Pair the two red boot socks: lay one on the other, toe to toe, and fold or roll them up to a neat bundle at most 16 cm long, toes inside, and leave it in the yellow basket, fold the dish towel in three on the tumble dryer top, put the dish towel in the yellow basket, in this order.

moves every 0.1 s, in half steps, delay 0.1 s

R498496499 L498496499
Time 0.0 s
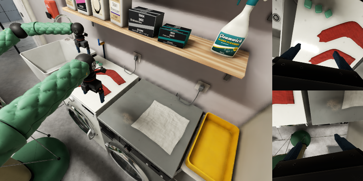C546 R453637364500600500588500452110e416572243 L396654503500600500588500452110e271614512

Re524520506
Re541548500
R498498499e549564498 L498498499
Re552570502
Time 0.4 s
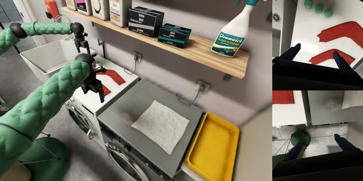C546 R453636364500600500588500452110e419577242 L396654503500600500588500452110e271614512

Re550570504
Re551570506
Re550570510
Re546568511
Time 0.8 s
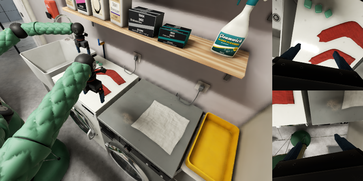C546 R453637364500600500588500452110e427591240 L396654503500600500588500452110e271614512

Re545570516
Re543568516
Re542564518
Re540564519
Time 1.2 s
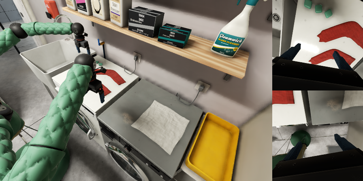C546 R453637364500600500588500452110e434605241 L396654503500600500588500452110e271614512

Re536560520
Re534558522
Re531550523
Re528548522
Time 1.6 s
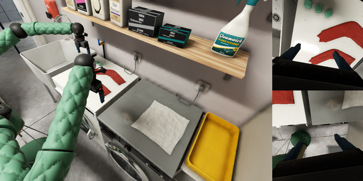C546 R453637364500600500588500452110e440617244 L396654503500600500588500452110e271614512

Re526544522
Re524540521
Re522536521
Re519532518
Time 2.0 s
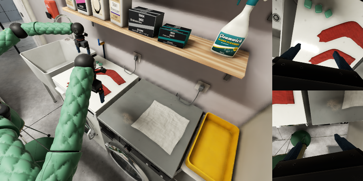C546 R453637364500600500588500452110e444626246 L396654503500600500588500452110e271614512

hold
hold
hold
hold
B500499501
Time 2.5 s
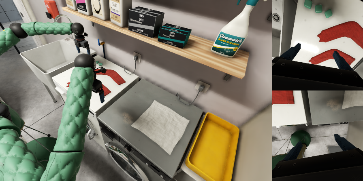C546 R453637364500600500588500452110e446629248 L396654503500600500588500452110e270614512

B498495502
B496489505
B493483508
B491478511
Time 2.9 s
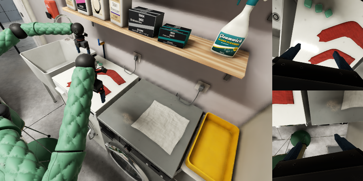C546 R455637364500600500588500453110e448629247 L396654502500600500588500453110e271614510

B489473513
B488467516
B486462518
B484459520
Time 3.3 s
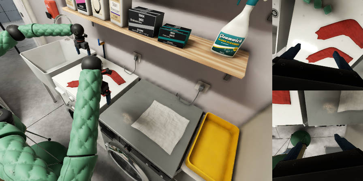C546 R463637361500600500590500457110e459629244 L398654497500600500590500457110e273614500

B483456522
B483454522
B482450524
B482450524
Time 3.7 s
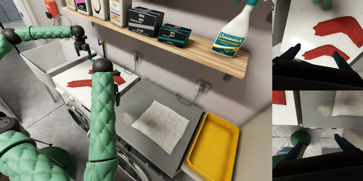C546 R475637358500600500593500463110e479629241 L402654489500600500593500463110e276614484

B481450524
B481449524
B482451524
B482452523
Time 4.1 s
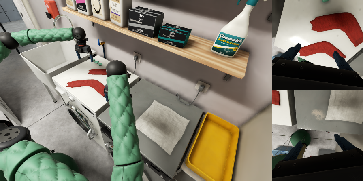C546 R489637355500600500595500470110e501629240 L406654480500600500595500470110e281614467

B483455522
B485459520
B486462518
B487467516
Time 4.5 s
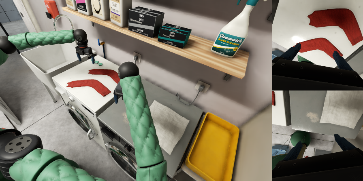C546 R500637354500600500597500475110e522629240 L410654474500600500597500476110e286614451

B489472514
B491477511
B493482508
B496488506
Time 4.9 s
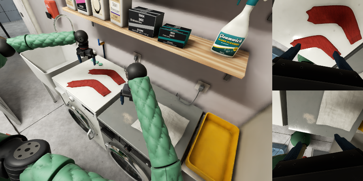C546 R509637353500600500598500480110e535629240 L413654469500600500598500480110e290614441

hold
hold
hold
hold
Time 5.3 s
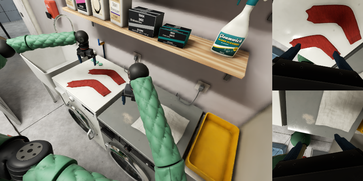C546 R510637353500600500598500481110e538629240 L414654468500600500598500481110e291614439

hold
hold
hold
hold
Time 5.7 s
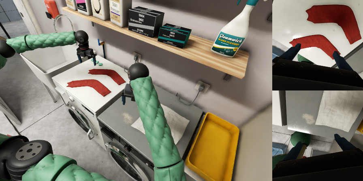C546 R510637353500600500598500481110e538629240 L414654468500600500598500481110e291614439

R491504515500496500500 L496502501500506500500
R485512532500492500491 L495508505500512500491
R477524557500488500500 L497516511500520500500
R470534578500482500484 L496522516500528500492
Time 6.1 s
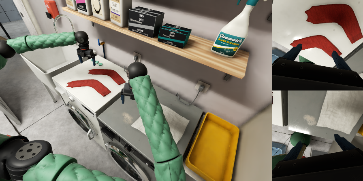C546 R508639358500600500599500484102e540631244 L414656469500600500597500475101e291615439

R465540591500480500500 L496524517500532500500
R464540594502480500494 L495526520500534498494
R462542594502478500500 L494526518500536498500
R461540592501478498493 L494524516502534500493e513520503
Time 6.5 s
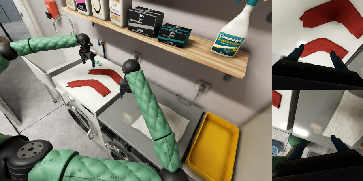C546 R501649378499600500600501500088e545640268 L413662474500600499587500451088e292619440

R463540592501478498500e499552620 L494524518502532500500e515518502
R463540592500478500493e493546613 L494526518500534500493e517526504
R464540594500480500500e489532606 L494528518500534500500e517526504
R464542594502480500494e488520594 L496528517500532500494
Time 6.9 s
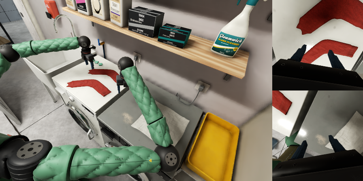C546 R494658399500600499599500516074e545651293 L413669478500600500572500430074e292623441

R464544594502478500500e485512590 L494528518502534500500
R465544591501478498493e481510591 L494530518502534500493
R465544591503478497500e477520590 L494530518502532500500
R465546593503480497494e473526591 L496532517502532500494
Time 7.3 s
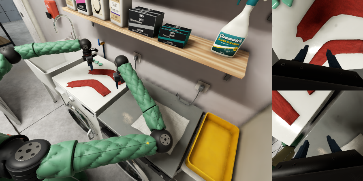C546 R486669420501600500595499532061e542653312 L412676483500600500552500415061e292627441

R465548591501480498500e474510585 L497530519502532500500
R467546591501480498493e470506586 L495532520502530501493
R467544591504478499500e465516585 L494530518502530501500
R465546591504478499494 L496532516502532500494
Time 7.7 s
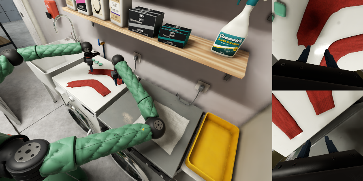C546 R479680441502600501588498547048e537655331 L411683487499600502530502405048e292631442

R468544586501480498500 L496530517502532500500
R467542584501482498500 L494528518502530500500
R476530562502486500500 L495522512502520500500
R483518541502490500500 L498512507502514500500
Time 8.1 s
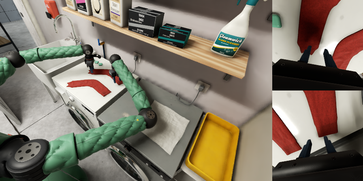C546 R472690460503600501581497559042e529660347 L411691492500600502508502400042e293636442

R494506516 L498502500502508500500
hold
R500496498
hold
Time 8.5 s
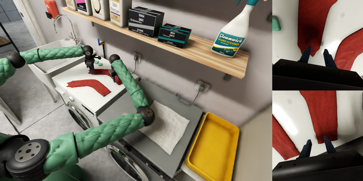C546 R471692463503600502579496562042e526662352 L411692492500600503503503400042e293637442

hold
hold
R497494497
R497492497 L497494497
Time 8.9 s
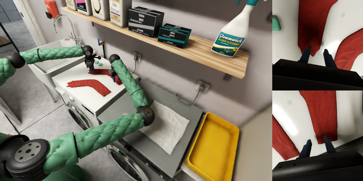C546 R471692464503600502579496561042e526662352 L411692492500600503503503400042e293637442

hold
hold
L500496498
hold
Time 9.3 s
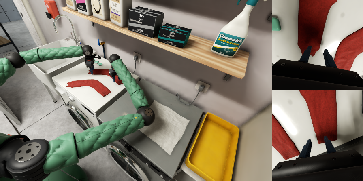C546 R471692463503600502579496561042e526661352 L410692492500600503503503400042e292637442

R498498499 L498498499
R498502499 L498502499
R498506499 L498506499
R498508499 L498508499e516506500
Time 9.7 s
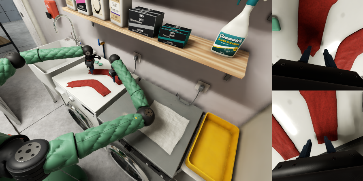C546 R471692464503600502579496561042e526662352 L411693492500600503503503400042e293637442

R500508498 L498508499e516504500
R500506498 L497506497e515516501
R498506499500498500500 L497508497e515520501
R498508500 L498508499
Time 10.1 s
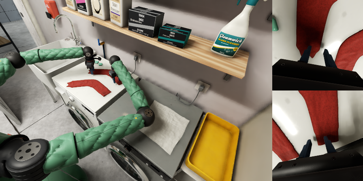C546 R471695464503600502579496562042e526662351 L411695492500600503503503400042e293637442

R498508500 L498508499500498502500
R498506500 L498508499
R498506499 L498506499
R498506499 L498506499
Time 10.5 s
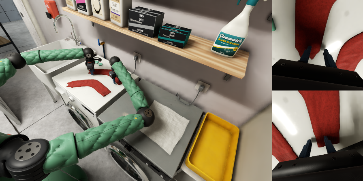C546 R471697464503600502578497562042e526663351 L411697492499600504504504400042e293638442

R498506499 L498508499
R498506499 L498508499
R500506498 L498508499
R500506498 L498506499
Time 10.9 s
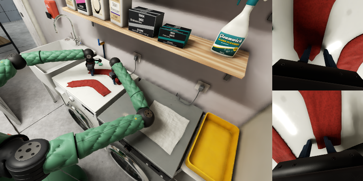C546 R471700464503600502578496562042e526664351 L410700492499600504504504400042e293640442

R498508499 L498506499
R498496499 L498496499
hold
hold
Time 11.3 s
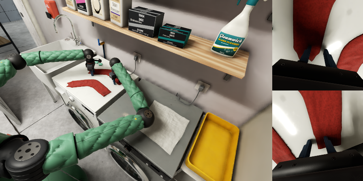C546 R471700464503600503578496562042e526664351 L410700492499600504504504400042e293640442

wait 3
R500498498 L500500498
R500500498502500500460 L500502498500500500460
R500500502502500500460 L499500502502500500460
R503500503501500498466 L498500507502500500460
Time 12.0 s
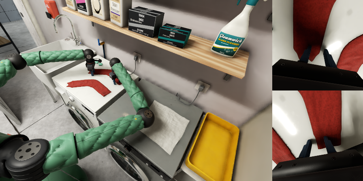C546 R472700464503600503578496562034e526665351 L411700492499600504504504400042e293640442

R508500508503500495500 L497500513504500499470
R515500511504500493500 L496500517508500500500
R513500509504500493500 L496500516510500500500
R505498505505500495500 L498500509508500500500
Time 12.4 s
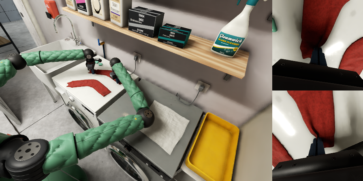C546 R474700466506600505578492562002e526664351 L410700495499600508504508400002e293640442

hold
hold
hold
R498486500502500500500 L498488499
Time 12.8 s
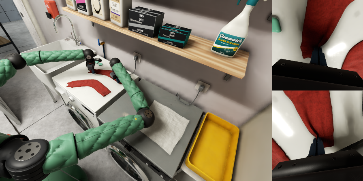C546 R475700466508599507578489562002e526664351 L410700496499599511504511401002e293639442

R498472499504498501500 L495472497501500496500
R491446498511496503500 L492446494506498492500
R483424496517496502500 L489426488512496491500e477472498
R474408494522494499500 L478408479518494489500e464458497
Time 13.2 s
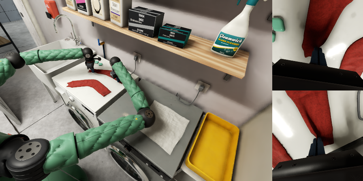C546 R474695467507599511577488563002e527663349 L410695496502599513505513401002e290637442

R465406492525490494500 L469404473522494488500e453460495
R457408492529490491500 L457410469526492487500e436466491
R452416491530490488500 L450418463530490486500e431464488
R449442486530490486500 L444442458530490488500e429480487
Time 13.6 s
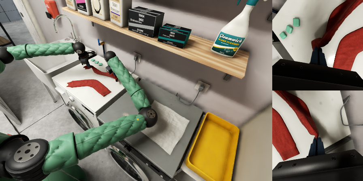C546 R467675465510595530572472563002e529657348 L404675491509595530512529405002e276626440

R450466482529490485500 L445468454529490491500e431492486
R458502471521494485500 L455502451524492496500
R468528463513498486500 L467526450517494502500
R479542458505500488500 L478542452512494507500
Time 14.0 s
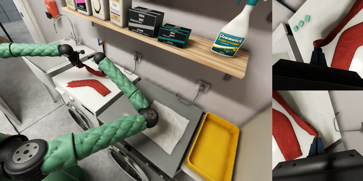C546 R458667462516586548565454561002e530656345 L394667482513587548520545413002e261622437

R484546452501500487500 L484548451508494508500
R483546447497502488500 L485546446503496512500e512514505
R480542445495502489500e501510496 L482544445499496513500e518508506
R480540443491502490500 L480540445499494513500
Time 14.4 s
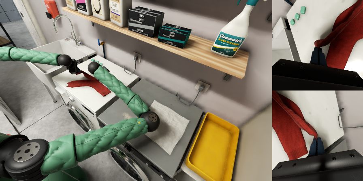C546 R454678451525583551560446559002e532659342 L389678470506583556520554418002e260624437

R482540445489502490500 L480540445497494511500
R483540449490502492500 L483540449495494512500
R485538456488502495500 L487538456492496510500
R486536462489502497500 L488536460492496508500
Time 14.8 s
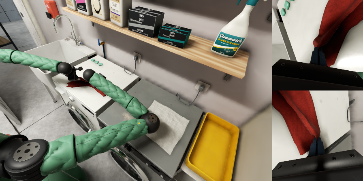C546 R450686441531583546557445561002e532661340 L386686460498584555519554418002e263626438

R487532466491500498511 L487534464493496506511e516518504
R488526470493500498500 L490526469495498505500
R490516476496500499514 L494516477497500503511
R489504482 L497506480
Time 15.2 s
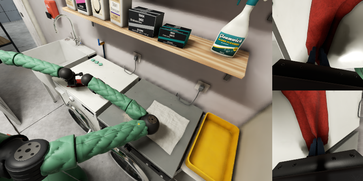C546 R448695432533586539556449565008e532664340 L383695451491586550518551416013e265628439

R488496486498500500509 L498496482498498500509
R478488485498496499500 L495484481498496500500
R467482483495488497500 L487476481500492498500
R455480493493472496500e486490528 L465466492499482494500
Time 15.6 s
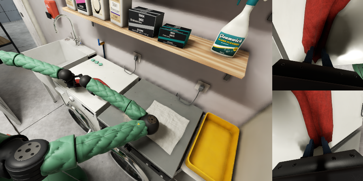C546 R446696430533586538556450566025e531664341 L383696448490587548518550415026e266629439

R448482507490458492507e482488535 L444460508494472491500
R440482517485448491500e478488543 L427454522493464487500
R437484522483442490500e478486545 L419452530493460487500
R437484522483438490500 L416452533493458487500
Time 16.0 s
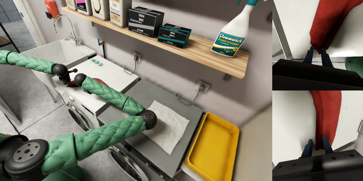C546 R434692430526588540531454583032e528661348 L372687449486589543538545419026e255627436

R439484521484438492507 L417452533493458487500e430496474
R437484522484438492500 L415450531493458487500e431496472
R437486522483440490500 L419454530493460487500e437500472
R437490522483440490500 L417466533493458487500e435506471
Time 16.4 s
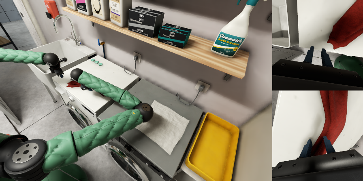C546 R421689435514592537486465592039e523657357 L354677456483593533566535434026e238626430

R435492522483438490505 L416474533493458487500e439510470
R435496522483438490500 L415484531493458487500e441516469
R437498522484438492500 L417490531493460487500e443518469
R437500522484438492500 L415492531493458487500e442520467
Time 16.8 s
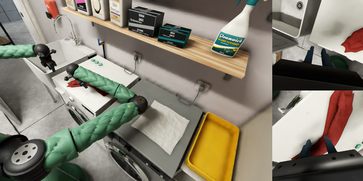C546 R409688440507595531448477582044e515654369 L339672463483596523584526453026e223627422

R439502521483440490504 L419492530493458487500e451518469
R439500521483438490500 L419492530493458487500e453518468
R439498521484438492500 L417492533493458487500e455516468
R439500521484438492500 L419492532493458487500e459512469
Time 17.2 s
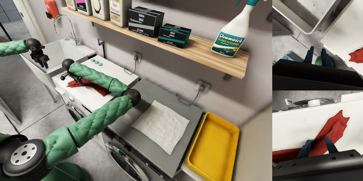C546 R395689445502598520415492552048e504652380 L320671470487598513597515481026e210630414

R441502521485438489505 L421492530493460487500
R445500520485440491500 L425490529493462487500
R451498518485446491500 L431490528493464489500
R464498513490460494500 L450494521496472493500
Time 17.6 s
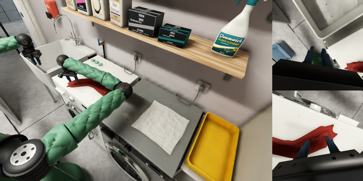C546 R382690450503600508400503507053e491650392 L302670478495600504599505511026e200632406

R477498508493474498500 L470494512499482496500
R492498502496486499500 L486494503500492498500
L498494500
L501496498500500500500
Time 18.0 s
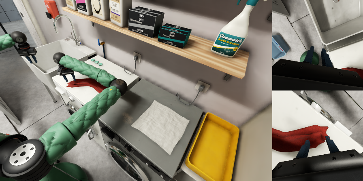C546 R375690454506600501402506479053e484649397 L292669482500600500596500529026e196633402

hold
L501498498
hold
L506496499
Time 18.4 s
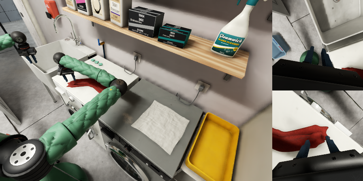C546 R374690454506600501402506479053e484649397 L292669482500600500596500529026e196633402

R503498497
L505496497
hold
hold
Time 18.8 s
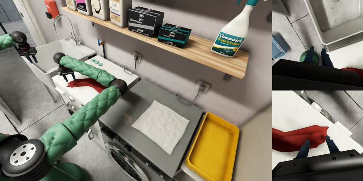C546 R375690454506600501402506479053e484649397 L292669482500600500596500529026e196633402

hold
R494502500502500500505
R487508499500500500512
R481516499
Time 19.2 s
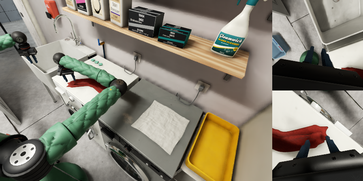C546 R374690454506600502402506479053e483649397 L293669482500600500596500529026e196633403

R479520499
R485528499 L501496498
R493534498
R500528498
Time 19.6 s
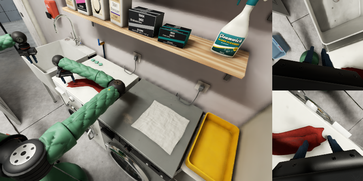C546 R370697454506600501402506479065e480652399 L292669482500600500596500529026e196633403

R501516498502498500460
R504504499502498500460
R508502498500500500460
R516500500501500496460
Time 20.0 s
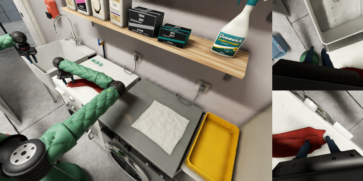C546 R370700454506600502403506478045e480654399 L293669482500600500596500529026e196633403

R525500502502500493466
R530502505502500491500
R532502504501500489500
R523502502
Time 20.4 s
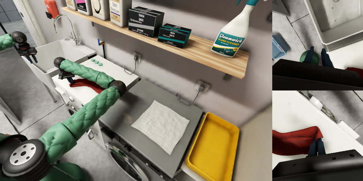C546 R375699455512599503403512479004e482653398 L292669482500600500596500529026e196633403

hold
hold
hold
R508490498500504502500
R514478497499510504500e507492496
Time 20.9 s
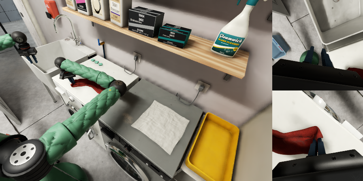C546 R377699455514599503403514479004e482652397 L293669482500600500596500529026e196633403

R523458494499516511500
R531440490498520515500
R545436489498522517500
R559436487498526517500
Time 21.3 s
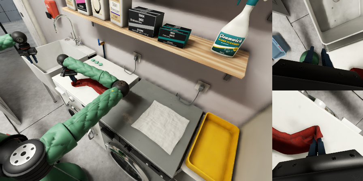C546 R381692455507600501401507489004e488650394 L293669482500600500596500529026e196634403

R568444485498526517500
R579450485500526518500
R584462483502526518500
R588472482502528518500e569512429
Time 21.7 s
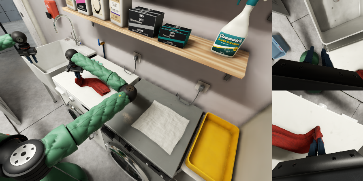C546 R395680452494600501401494508004e502649383 L293669482500600500596500529026e196634402

R588488482502526518500e566512426
R592502481504526517500
R588518482504526517500
R584526483506528517500
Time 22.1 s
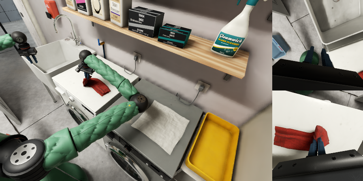C546 R415677448481598506406480527004e518652364 L293669482500600500596500529026e196633402

R574540484507528519500
R565550486509528518500
R551554489508526515500e531528433
R537550493507522513510e523522445
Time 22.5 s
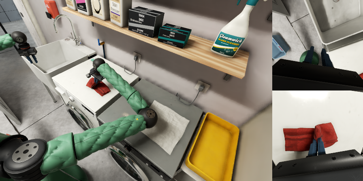C546 R431686445470594516417466545004e530659344 L293669482500600500596500529026e196633402

R525536494506516509509
R517520494505510505516
R512504491
R515492486500502500511
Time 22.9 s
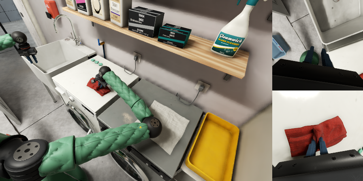C546 R438694444466591524426459553020e535661333 L293669482500600500596500529026e196633402

R526478479495502495500
R537472468489506488513
R551476456479512474500
R559484448470516464505
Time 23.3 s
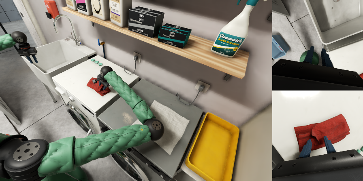C546 R443691440470593522426463556044e537659329 L293669482500600500596500529026e196633402

R549490455473514467500
R535496467479512474500
R518500483488506486500
R507498494
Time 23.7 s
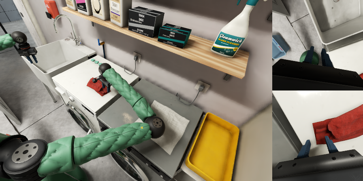C546 R454690431494600506427491568049e537654331 L293669482500600500596500529026e196633403

R501498498500500498500
hold
R498500499
R494514501
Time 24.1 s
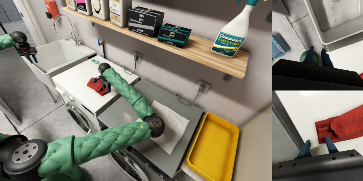C546 R455690430496600504428494569049e536654332 L293669482500600500596500529026e196633402

R489528505e494510516
R485538506500502500500
R485538506
R490530502
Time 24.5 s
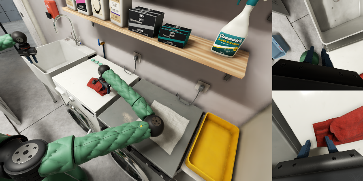C546 R453695432496600504428494569049e536655333 L293669482500600500596500529026e196634403

R496516501500500500460
R498506500500500502460
R495502503502500501460
R489502507505500503490
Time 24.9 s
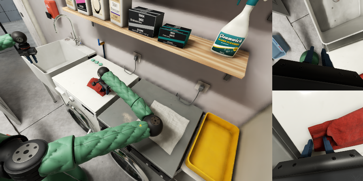C546 R451700432496600504428494569035e535657334 L293669482500600500596500529026e196634402

R484504512506500507495
R486504512506500507500
R490504509505500505500
R493504504
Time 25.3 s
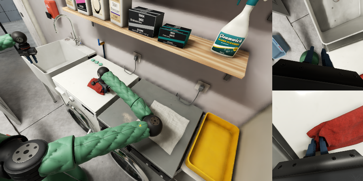C546 R449700435492599508429488569013e535658335 L293669482500600500596500529026e196634403

hold
R498504499
hold
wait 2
R496494501498500499500
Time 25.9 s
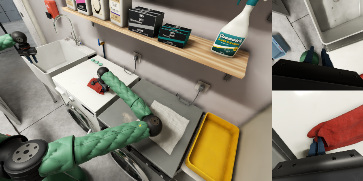C546 R448699436491599510429487569004e535658335 L293669482500600500596500529026e196634403

R493482504495500495500
R486464512492500492500
R480450517487500489500
R469442526484500485500e459472584
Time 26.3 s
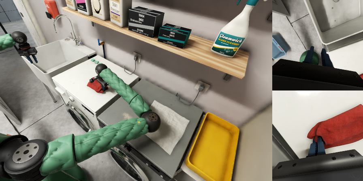C546 R446695438495600505429493570004e532657340 L293669482500600500596500529026e196634403

R463442534485500483500
R454446540485498483500e439452602
R449458546484500483500e436422598 Le508506508
R447466550484500483500e424396599
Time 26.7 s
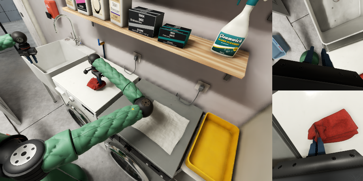C546 R437684446507599493428510569004e523649358 L293669482500600500596500529026e196633402

R445478553484500483500e416394593
R445496551484500483500e410408586
R447510550484500483500e398426587
R452524547485500481500e395438582
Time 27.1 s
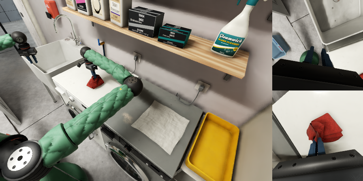C546 R425681458519596479431528567004e506626377 L292669482500600500596500529026e196633402

R457534542485500481500e391448577
R469540532485500483500e402468563
R479540522486500487510e416484552
R486530512489500490509e436500541
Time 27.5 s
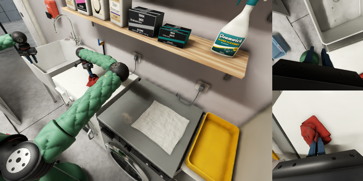C546 R416690467532589468436545562004e486613392 L292669482500600500596500529026e196633402

R490516509495498495517e456510530
R490504509e468514522
R488492511502502500520e472512519
R488484511504510499500
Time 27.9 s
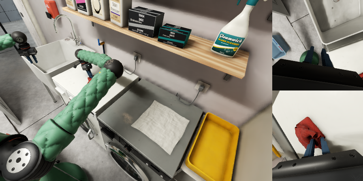C546 R413693470535587464437550560031e477612397 L293669482500600500596500529026e196633402

R489480507508520500514
R498476499515536501500
R510476489518550500515
R517476484523558501500e533492477
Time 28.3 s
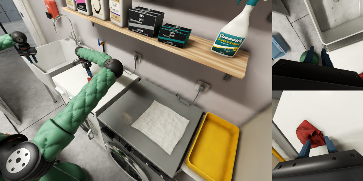C546 R411689471530589465448546572047e477611397 L292669482500600500596500529026e196633402

R516476482523560501512e536488472
R517480484523560501500e538494472
R517488484523562501511e538498472
R517494484523562501500e538498470
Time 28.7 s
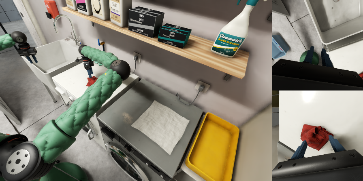C546 R415685468513595472492529595083e487607389 L293669482500600500596500529026e196633402

R514498482523560501511e536500470
R516500482523558501500e536500470
R517502484523558501510e532498471
R517500484523560501500e530496470
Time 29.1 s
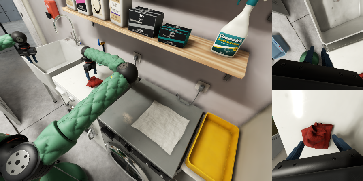C546 R418685464503599485535513593105e498605379 L293669482500600500596500529026e196633402

R517500484521556501504e526496473
R516500488517544502500e518498481
R508498492511530501500
R505498495504516501500
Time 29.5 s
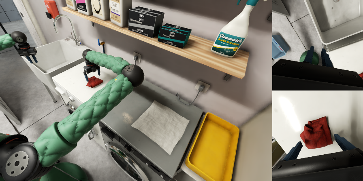C546 R421686462500600499567501574110e505602371 L293669482500600500596500529026e196633402

hold
hold
hold
R500518494
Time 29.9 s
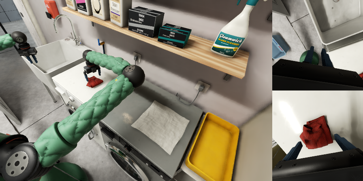C546 R422686462500600500570500571110e506602370 L293669482500600500596500529026e196633402

R498540492
R498554492
R498556492501500498500e489528523
R499544494e487520522
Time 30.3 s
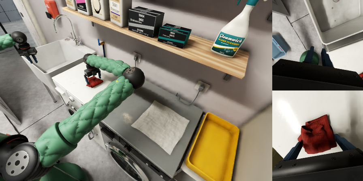C546 R421695460500600500570500571110e506606371 L293669482500600500596500529026e196633402

R500520498e490516517
R501508498e493512512
R501506498500500500460
R501504498500500500460
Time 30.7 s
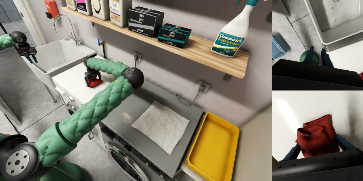C546 R421699460500600500570500571110e506607373 L293669482500600500596500529026e196633402

R501504498502500500460
R504504499502500500460
R504504499501500498490
R504504499501500498490
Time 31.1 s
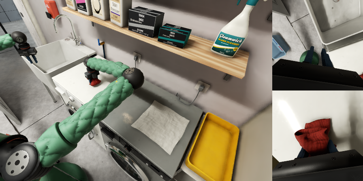C546 R420699460499600500570501571047e506608373 L292669482500600500596500529026e196633402

R501504498501500498490
R501504498502500500490
R501504498500500500490
R503504497500500498490
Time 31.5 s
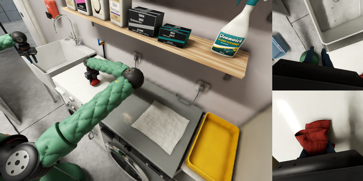C546 R420699460500600500570500571039e506608373 L293669482500600500596500529026e196633402

R503504497501500498490
R503504497502500500490
R503504497500500500490
R503504497500500500490
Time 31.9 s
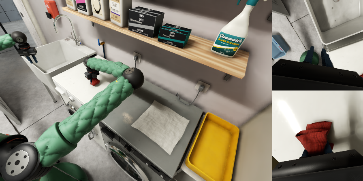C546 R421699460500600500570500571030e506608373 L292669482500600500596500529026e196633402

R501504498502500500490
R501504498501500498490
R501504498500500498490
hold
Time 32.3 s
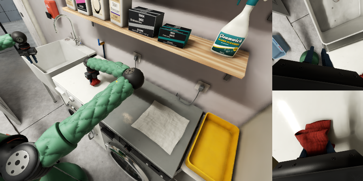C546 R421699460500600500570500571039e506608373 L293669482500600500596500529026e196633402

hold
R501504498500500500490
R503504497500500500490
R503504497502500500490
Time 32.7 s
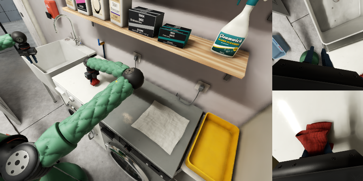C546 R420699460500600500570500571029e505608373 L293669482500600500596500529026e196633402

R503504497502500500490
R503504497500500500490
R502502500500500498490
R502492500500500498490
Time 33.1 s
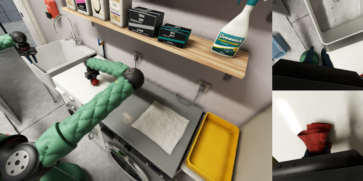C546 R421699460500600500570500571020e506608372 L292669482500600500596500529026e196633402

R501476498500500500491
R502456493500500500491
R501438487500500500491e497478495
R501424479e499468488
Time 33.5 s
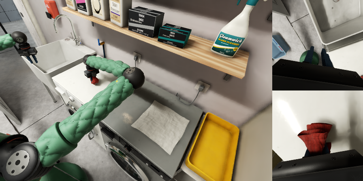C546 R421693460500600500570500571018e506606372 L293669483500600500596500529026e196633402

R501420471e502470483
R501426473e502478485
R501442479e500486492
R501466487e498494500
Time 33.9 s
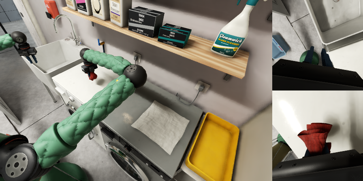C546 R421679455500600501570499571018e508598366 L292669482500600500596500529026e196633402

hold
hold
hold
hold
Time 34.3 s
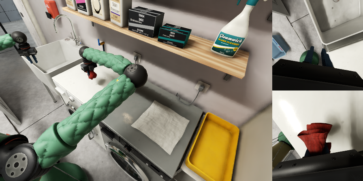C546 R421675454500600500570500571018e508597365 L293669482500600500596500529026e196633402

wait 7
B500500499
B501500497
B501501494
B502501491
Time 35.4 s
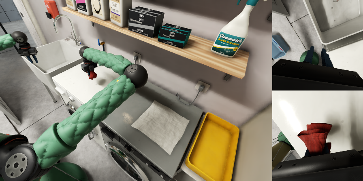C546 R422675454500600500571500571018e508597364 L294669483500600500596500529026e197633403

B503501489
B503501488
B503501486
B503501485
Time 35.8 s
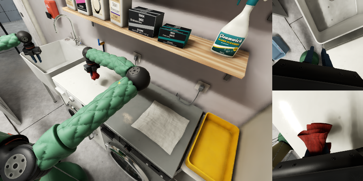C546 R428675452500600500573500568018e511597360 L301669486500600500597500525026e201633409

B503501484
B504501484
B504501483
B504501483
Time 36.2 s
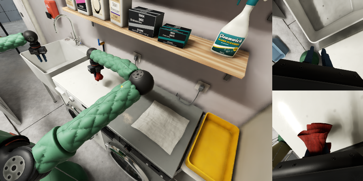C546 R436675450500600500576500565018e515597354 L311669489500600500598500521026e207633417

B503501484
B503501485
B503501486
B503501488
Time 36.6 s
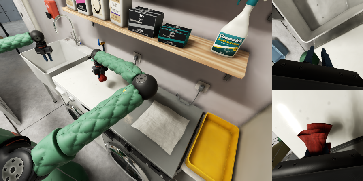C546 R444675447500600500579500561018e518597347 L321669492500600500599500516026e214633426

B502501490
B502501492
B502501494
B501500497
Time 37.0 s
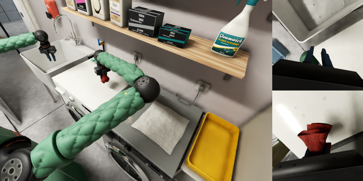C546 R448675445500600500581500559018e520597343 L326669494500600500599500513026e218633431

R501498498500502500500 B500500497
B501501493
B504501484
R501498498 B506502475
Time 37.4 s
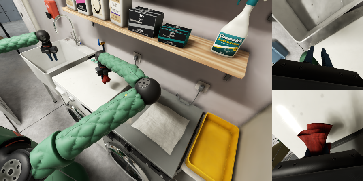C546 R451675444500600500582500557018e521597341 L330669495500600500599500511026e220633433

B508503466
B509503458
B511503451
B513504442
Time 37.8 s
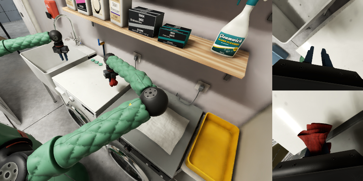C546 R469676435500600500588500547018e526597326 L355669500500600500600500500026e236633449

B514505436
B516505429
B517505425
B518505424
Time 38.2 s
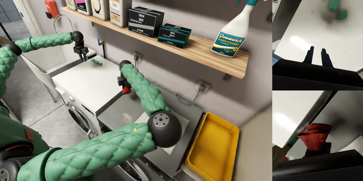C546 R498675414500600500596500529017e531597298 L399669500500600500598500480026e271633473

B518505421
B518505418
B518505420
B518505419
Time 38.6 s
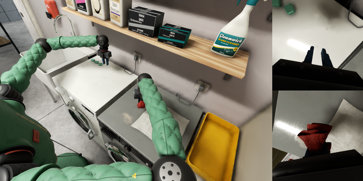C546 R526675382500600500600500505017e531597262 L450669490500600500590500457026e319633494

B518505422
B517505425
B516505431
B514504436
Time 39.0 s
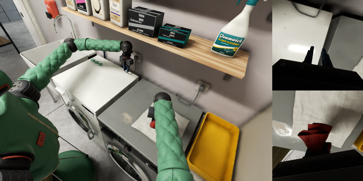C546 R545676346500600500598500482017e521597227 L496669468500600500578500437026e370633503

B513504441
B511503450
B510503458
B508503465
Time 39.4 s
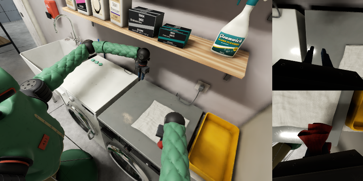C546 R553675318500600500594500466017e509597203 L525669446500600500566500425026e409633501

B506502474
B503501485
hold
hold
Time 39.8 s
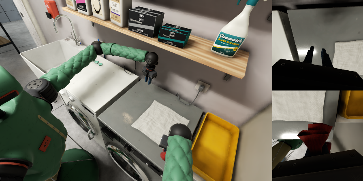C546 R555675307500600500592500460017e503597193 L536669436500600500561500421026e427633498

hold
hold
hold
hold
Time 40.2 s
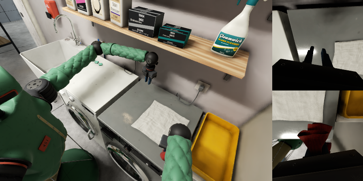C546 R555675306500600500592500460017e502597193 L536669436500600500561500421026e427633498

hold
hold
hold
hold
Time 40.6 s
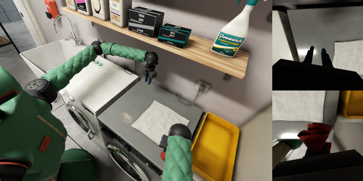C546 R555675307500600500592500460017e502597193 L536669436500600500561500421026e427633498

hold
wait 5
R516498500
R540500502500504498500
R568502508499508496500e528512545
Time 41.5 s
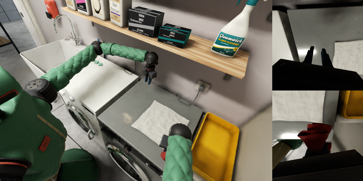C546 R555675307500600500592500460017e503597194 L536669436500600500561500421026e427633498

R594502512499510496500e533510560
R604504511497508497500e537518567 L498496499
R608504512497508495500e538522571
R608502512498510492500e539524575
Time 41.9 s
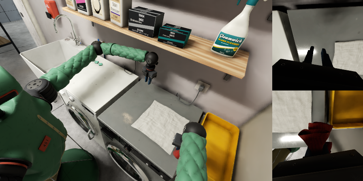C546 R575677309501600498589498455017e508599203 L536669437500600500561500421026e427633498

R606502513498510492500e538526577
R608504510499510494500e538530585
R608502510499510494500e537536590
R608502512499508494500e536542596
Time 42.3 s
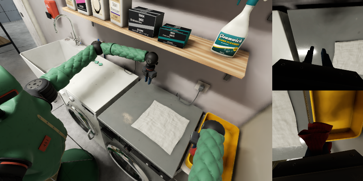C546 R599678312504600496586494450017e515602218 L536669436500600500561500421026e427633498

R606502513499508494500e534544605
R608504512498510492500e536550619
R604506511498510492500e531558624 L499496496
R593516508499508494500e527568627 L506498490
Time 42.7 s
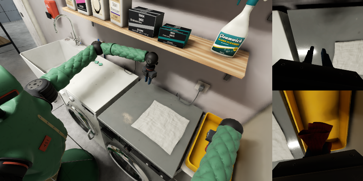C546 R620679315506600495583492445017e521609236 L536669436500600500561500421026e427633498

R577532503499506494500e522576622 L516502480500498500500
R555558497e518580598 L531506466500496500500
R533574494 L541508457500496500500
R520576491500502498500 L546508452502496500500
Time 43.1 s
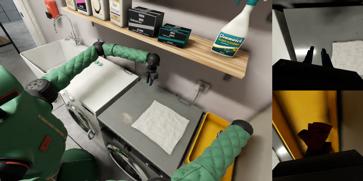C546 R640687317509599493580489442017e525620255 L540670433500600500562500422026e432633496

R510570491 L546512452502494500500
R505552495 L546512453500494500500
R499538496500500500510 L546512453500494500500
R495522497500500500507 L546510453e567502454
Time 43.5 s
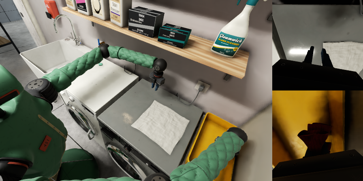C546 R644703316510599493580488441017e526631259 L550673423499600500566500424026e444634489

R495508497500500498527 L548510451500496500500
R493500498 L546510452502494500500
R492494500500500500540 L546512452502494500500
R490486502500500500537 L548510453500494500500
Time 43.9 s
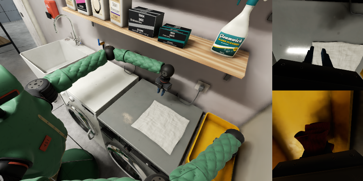C546 R644707316510599493580488442039e526633259 L561677413499600501568501427026e455634481

R490474502e499508535 L548510453500494500504
R490448502e499496535 L546512452
R486424503e497484528 L546512452501496498500
R470422503502500501500e498476507 L548512451501494498500
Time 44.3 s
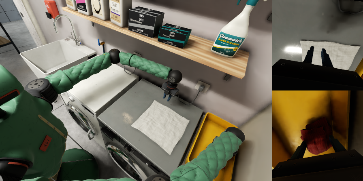C546 R643701317510599493580488442076e526628258 L572680403498600501571502430029e466635471

R453434501502502501488 L546510452500494500500
R427454497503500503500 L547510449500496500500
R404474495503500505479e490472435 L548510451500496500500e555510433
R392486496504500507500e487476433 L548510453500494500500e551508430
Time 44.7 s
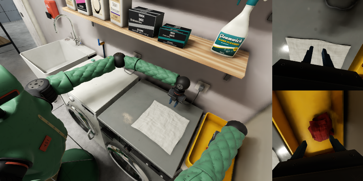C546 R633688318509599494580489442068e524616246 L583683392498600501574502433030e476636460

R386488497506500507493e488482435 L548510453501494498500
R390498496506502507500e487492441 L544512454501494498500
R388506497504502507494e489498447 L546512453500496500500
R386510497504500507500e490502451 L549512455500496500500
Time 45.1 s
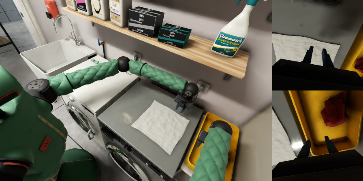C546 R609686317505600497580494441048e519608228 L593686382498600501577502436030e485636448

R390514498504500507493e489506455 L547512455502494500500
R390516498504500507500e490510459 L544512454502494500500
R395514499504500507500e491510465 L543510456500496498500
R417510498503500505500e496512476 L533508467500496498500
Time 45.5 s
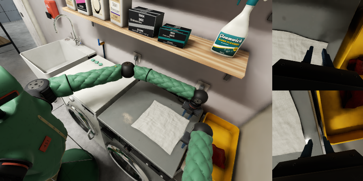C546 R585689317501600500580499440035e515605214 L604690372497600502579503439030e494637432

R442506500e499512488 L521504478
R469502501501500504500 L508500492
hold
hold
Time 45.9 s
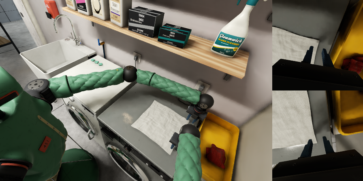C546 R573691316498600502580502441035e512605208 L610691367498600502580503440030e497638424

L499496502
hold
R496498501 L496498501
R493510504500502498500 L495510503500502500500
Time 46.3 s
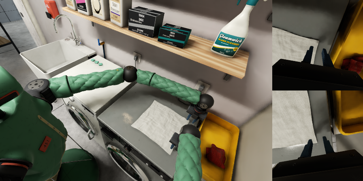C546 R573691316498600502580503440035e512605208 L610691367498600502580503440030e497638424

R487524507500504498500 L495524503500504500500
R485534508500504500500 L495534503500504500500
R487534505500504500500e513520517 L495532503500504500500
R490526502e513520517 L495524503
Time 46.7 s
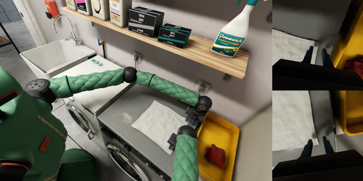C546 R571696317498600502579503439035e513607208 L609696367498600502579503439030e497641425

R495510503500502500465e510516514 L496512501500500500470
R493504504e510518514 L495504503
R491500506 L491500504
R490500509500498502500 L488500509502500501500
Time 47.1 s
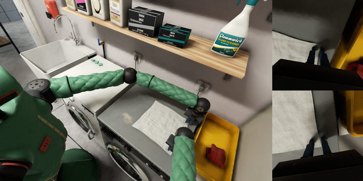C546 R569700318498600502578503437014e514608209 L609700367498600502578503438006e497643425

R486500512503498505500 L486500512503500505500
R488500509 L488500511
hold
L495500503502500501500
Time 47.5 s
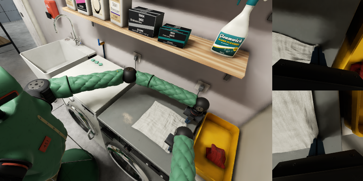C546 R568700319496600503578505438002e514609209 L607700369495600503578506438001e496643427

L497500503
L497500503500500500500
hold
R495498503 L497498503
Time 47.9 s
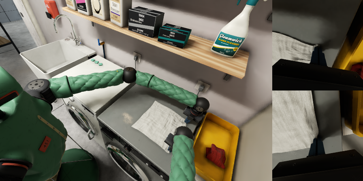C546 R567700319496600504578506438002e514609209 L607700369495600504578507438001e496643427

R493488504500500502500 L495488505
R487476507 L488476509
R477456516500500498500 L477456516500500498500e495486512
R467442525497500495500 L467442525497500495500e485480532
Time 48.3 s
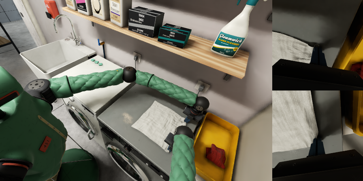C546 R567698320495600504578507438002e514608209 L606698370495600504578506438001e496642428

R455438534492500492500 L455438536491500490500e468484562
R443448543489500488500e501458547 L445448543488500486500
R438458550488500484500e504454557 L438460550486500485500
R434476551488500484500e506460565 L434474551486500485500
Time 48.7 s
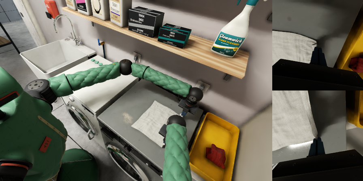C546 R559688326500600500578500438002e512598213 L598688376501600500578500438001e487636445

R432496550488500484500e508470572 L431496552486500485500
R432510550487500483500e510474580 L433508552488500484500
R437526546487500483500e513486583 L437528546488500484500
R442540541486500485500e514496589 L442542541486500485500
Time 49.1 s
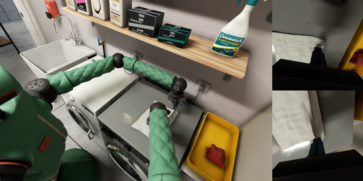C546 R545684337512599491577485438002e512588226 L585684387513599491577484438001e471639466

R456546530488500486500e514504581 L456546531488500484500
R470544520491500488511 L468544522490500486511
R480532509494500491500 L478532512494500491500
R483518506497500495515 L485518508495500495511
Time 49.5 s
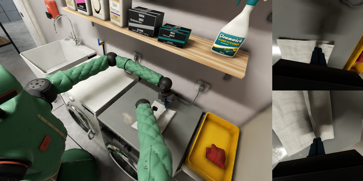C546 R534695346524595481574469441002e514586242 L573695396525595481574469441005e457647480

R487498505 L487500505
R482486511500500500508 L482486511500500500508
R468472522506500507500 L466470521506500507500
R451466535512498514506 L447464536512498516506
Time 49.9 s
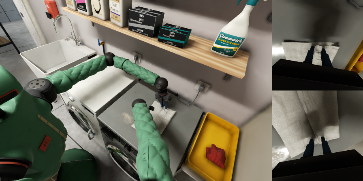C546 R530696348526594480574467441025e514585247 L570696398527594479574466442024e452649483

R431472546518498524500e512526497 L428472551518498524500
R418484553522496532500e518542498 L416482558522498532500
R429492546521496528500 L426492551519496528500
R452498532515498519500 L451498535515498521500
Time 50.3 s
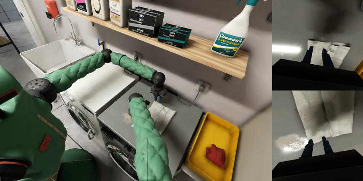C546 R519691357514599490578483440031e515588246 L558691407515598489578482440030e447643487

R475500516507500511500 L471500517509500512500
R491498504503500505500
hold
hold
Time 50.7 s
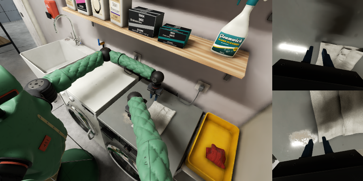C546 R510691363502600498580498440031e517593245 L549691414502600498580497440030e445641489

hold
hold
R499498496
R499500496
hold
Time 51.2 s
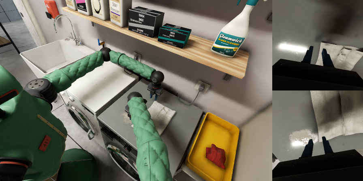C546 R510691363501600499580498440031e517593244 L549691414502600498580497440030e445641489

hold
R500496498
hold
R499504496500502498500 L501504496
R500518494 L503516489500502500500
R502530491500504500500 L506528484502504501500
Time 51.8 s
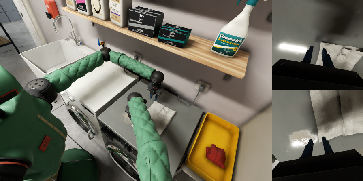C546 R511692362502600499579498439031e517593245 L549692414502600498580497440030e445641488

R504536491500506500500e510524508 L508536484502504501500
R504530491 L507530486500504500500
R499518496 L500516494
R497508497500500498469 L499508496500500498469
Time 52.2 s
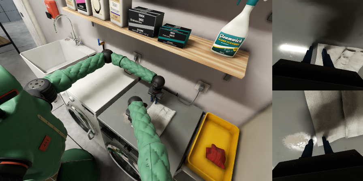C546 R512699361502600498578497437031e518596245 L551699411501600499578498437030e448644487

R501500496 L501500496
R506500492500500498500 L506500492500500498500
R513500486497500497500 L511500487497500497500
R513500486497500497500 L510500489497500497500
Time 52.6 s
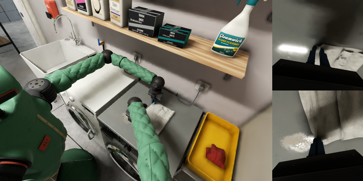C546 R512700361503600498578496437002e518596245 L552700410503600498578496437004e449645486

R506500492497500497500 L506500492
L503500495500500498500
hold
hold
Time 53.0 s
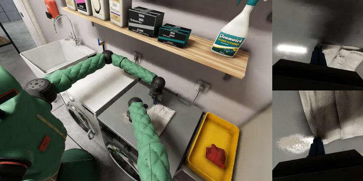C546 R514700359505600496578493437002e518596245 L553700409505600497578494437002e449646486

R502490493 L503490495
R508476490 L508476492
R517458484502500501500e495494479 L517456484e528484481
R523446478503500505500e493492465 L525444477503500503500e542476469
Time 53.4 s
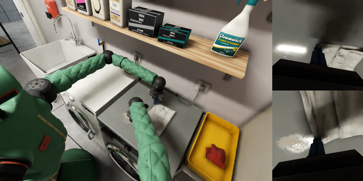C546 R515698358505600496578493437002e518595244 L554698408505600496578494437002e450645485

R535442469507500511500 L535440469506500509500
R548446461510500514500 L548446459509500512500
R558460453512500516500 L559458454512500514500
R562474450512500516500 L562472452514500515500
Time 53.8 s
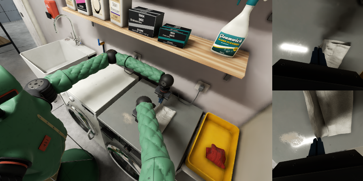C546 R523686352498600501578502437002e515594231 L562687402499600500578501437002e461639476

R564490451512502516500e502546444 L562488452514500515500e585484401
R562502452512502514500 L562500452512500514500e582490399
R558518453512500516500 L559518454512500516500
R553534458512500516500 L553534456514500515500
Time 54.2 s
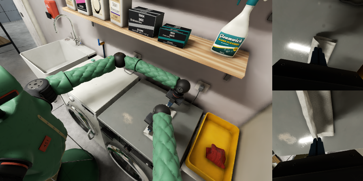C546 R538684342487599510576517437002e515602216 L577684391487599509577516438002e479634457

R543544465512500516500 L543544465514500513500
R533546473510500514511 L531544474511500512511
R520536483506500509500e509548496 L519534485506500509500e536516431
R510522491505500505500e507532502 L512520491503500505500e530502445
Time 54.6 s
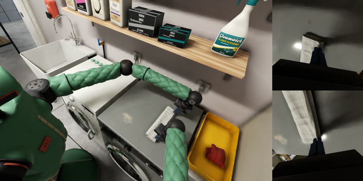C546 R548694334475595518574531440002e515616208 L587693383475595518574531440002e491637439

R507502494 L507502494502500501500e522492455
R507490494500498500510 L507490494502502500510e519492460
R507478494500492498500 L509480494498508499500e515494468
R505476495501482496504 L507476496494518500504e511502477
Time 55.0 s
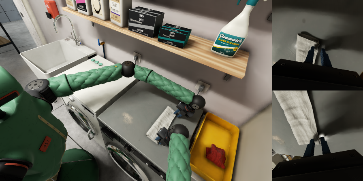C546 R551696331472594520573534441023e515618206 L590696381473594520573534441023e494634432

R496478501501466489500 L500478506489534499500e501504498
R487482507502450485504 L491484515485550498505e494502516
R480486511502442483500 L488486519484558496500
R478488512502438483504e511502528 L486486518483562496503
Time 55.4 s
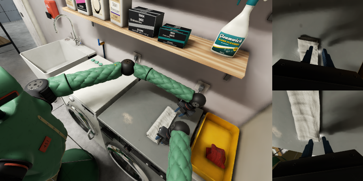C546 R551692331474595516585531456031e515617208 L591692381477595520561530426032e492631435

R480492509501438481500e511504526 L486490518483562498500
R482492509501440481500e510506524 L486494518483560498500
R480496509502438483500e509508520 L486498518481560499500
R480498509502438483506e507504519 L488498517481562499507
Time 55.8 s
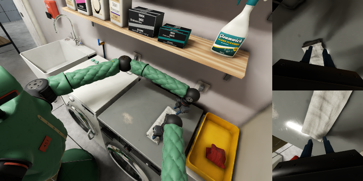C546 R546690333483598507598517506035e516615211 L588690386489598515515516403035e486631446

R480500509502440483500e506506515 L488498517483560498500
R480498509504438483500e505506513 L486498518483562496500
R480498509504440483500 L485498516483560496500
R480498509502444483505 L487498516483556498504
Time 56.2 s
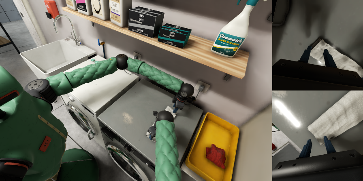C546 R542690335494600503586504551041e517614212 L585690390495600505469503405042e480634455

R485498508501456487500 L488500511487544499500
R491498504502470491500 L492498508492530500500
R494500501501484496500 L497496503496516499500
L498496499
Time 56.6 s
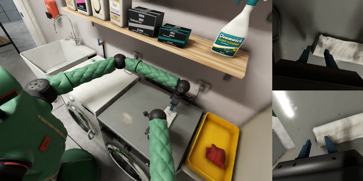C546 R539691337503600504564495577046e517615212 L583691393496600496439495421046e476638460

hold
hold
R500510498500502500500 L501512498
R500524498e506516509 L503526495502502500500e518516483
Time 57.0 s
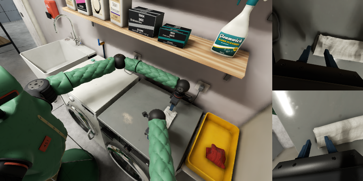C546 R539691337503600504562495578046e517615212 L583691393497600495438494422046e476638461

R500534498500502500500 L505536495e517518479
R500534498502504500500 L505536495e517520479
R500526498 L501526496
R500514498500500500460 L497512497500502500460
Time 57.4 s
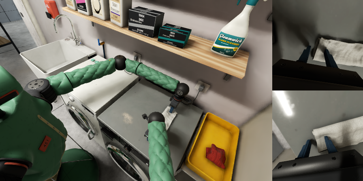C546 R539698337503600504564495577046e517618213 L585698392496600496437495422046e477640459

R500504502500500498460 L495502495500502500460
R503500505501500498460 L492502492498500500460
R507500511505500497500 L489502488495500503490
R512500514509500494474 L486502485492500508495
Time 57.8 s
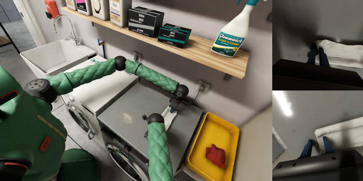C546 R540700338504600505564494577026e518619213 L584700391496600496436494423006e477641459

R511500512509500494500 L488504484492500508500
R509500510507500494500 L488502486493500506500
hold
L495504495
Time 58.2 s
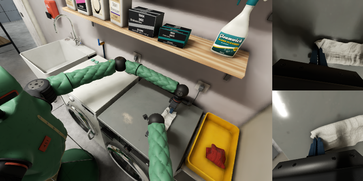C546 R543699341508599510564487576002e518620213 L582699388492599490437487424003e477643459

hold
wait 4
R498488499 L500490498
R501474498 L503474497501498498500
R513454493500498500500e498486499 L515452492503498495500
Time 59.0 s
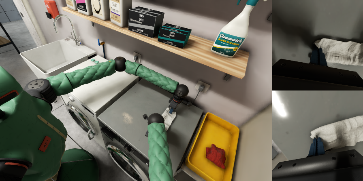C546 R543699341509599510563486576002e518620212 L582699388491599490437486424003e477643459

R525438484e495480495 L526434487504500491500
R545432474498498500500e494482493 L544430479505500488500
R564438468499498502500e497492495 L561436472507498486500
R578454464499498502500e500502498 L576454465508496484500
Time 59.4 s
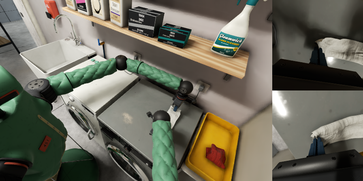C546 R549687338508599510563487577002e516615210 L588687386497600492437492423003e480637455

R587468460498498500500e502508501 L583468461510496481500
R594480456498498500500e505514505 L589482459510498481500
R594488456498498500500e509520512 L591488459510498481500
R596494455496498501500e511520518 L593494458509496479500
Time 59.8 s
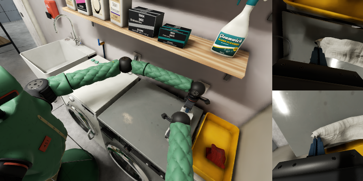C546 R568680329506599509561489578002e515614208 L606680378509600498438504421003e490632440

R596494455496498501500e512518524 L593494458511496479500
R594496456496498501500e515524529 L591494461509498479500
R593502458e516526533 L589500459509498479500
R587514462498498500500e520532540 L584516465510496481500
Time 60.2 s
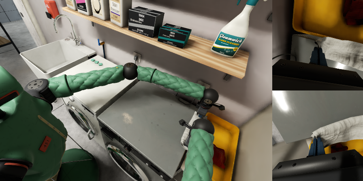C546 R587680321504600507560492579002e516616210 L624680369520598504441516421003e499630419

R578528466e521536542 L573530470508496484500
R566544473498498499500e521540542 L560544475505498486500
R552554479498498499500e520548540 L547552480504500491500
R532562488e516550533 L526564487504500493500
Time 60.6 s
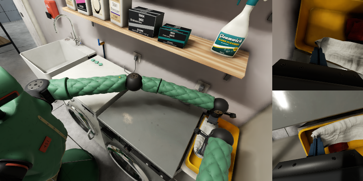C546 R607686311503600506559494580002e519621215 L644686361532594510446527421003e505634397

R513570495e515550529 L507570496
R502564500e515548525 L497566503
R497558503498500500511e510544524 L492558502500500498510
R496540501 L490542502
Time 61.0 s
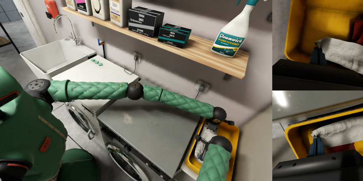C546 R612701309503600505559494581002e521629217 L649701359535593512446530421003e506643388

R496528501 L490528502
R498510500 L492506500500500500500
R498496500501500498507 L492496500500500500507
R498478500 L492478502
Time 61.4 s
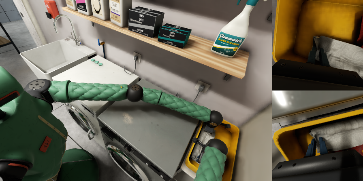C546 R612708309502600504559495581013e521632217 L649708359535593512447531421013e506647387

R498462500500500500500 L490462502
R497442505 L484442500
R497428505500500500512e506482523 L477426498500500500512
R494418501498502500500e504470524 L463416493499502502500
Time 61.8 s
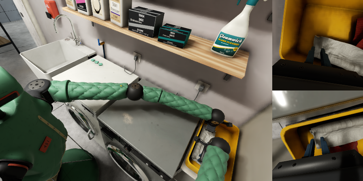C546 R612701309503600505559494581020e521629217 L648701359535593512447531421020e506643390

R487412499498504500528e500470516 L447412486498504507528e496462517
R471418491498506500500e496476499 L430418484495506514500e497464521
R458426482497510503536e493476487 L418424483495510522536e494472516
R451432477497514505500e490476484 L413432482494512526500e497482511
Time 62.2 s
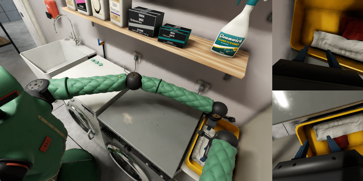C546 R610686309503600504561495579060e519620215 L640686356532594511444528422060e503632402

R449436476495514505519e489476482 L412436485493514529519e497484505
R458448480497512503500 L427450489494512524500
R470466489497508503500 L449464492496508517500
R484482496 L474484496
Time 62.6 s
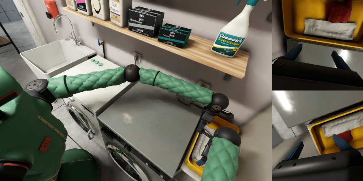C546 R600671303501600501569499573100e514613207 L621671353514599505433513427100e501625411

L492496500
R498498500500500500500 L497498503499500502500
L496496501
hold
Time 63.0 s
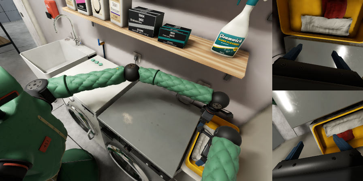C546 R598669302500600500570500572100e514612206 L618669352510599504431509428100e500625411

hold
hold
R497496503 L497498503
R497496505 L495498505
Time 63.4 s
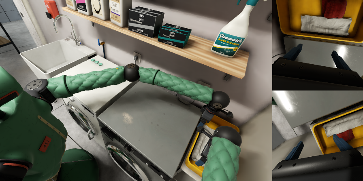C546 R598669302500600500570500572100e514612206 L618669352509599503431509428100e500625411

hold
hold
hold
hold
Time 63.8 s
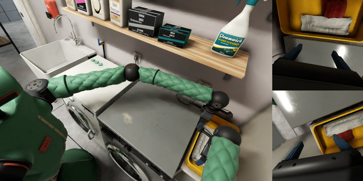C546 R598669303500600500570500572100e514612206 L617669353509599503431509428100e500625412

hold
hold
hold
L496496501
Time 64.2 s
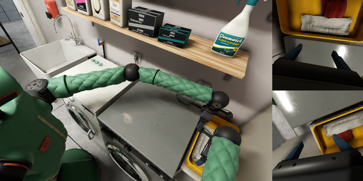C546 R598669303500600500570500572100e514612206 L617669353509599503431509428100e500625412

hold
hold
hold
hold
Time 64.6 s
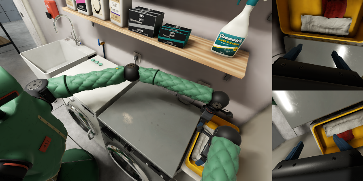C546 R598669303500600500570500572100e514612206 L617669353509599503431509428100e500625412

done
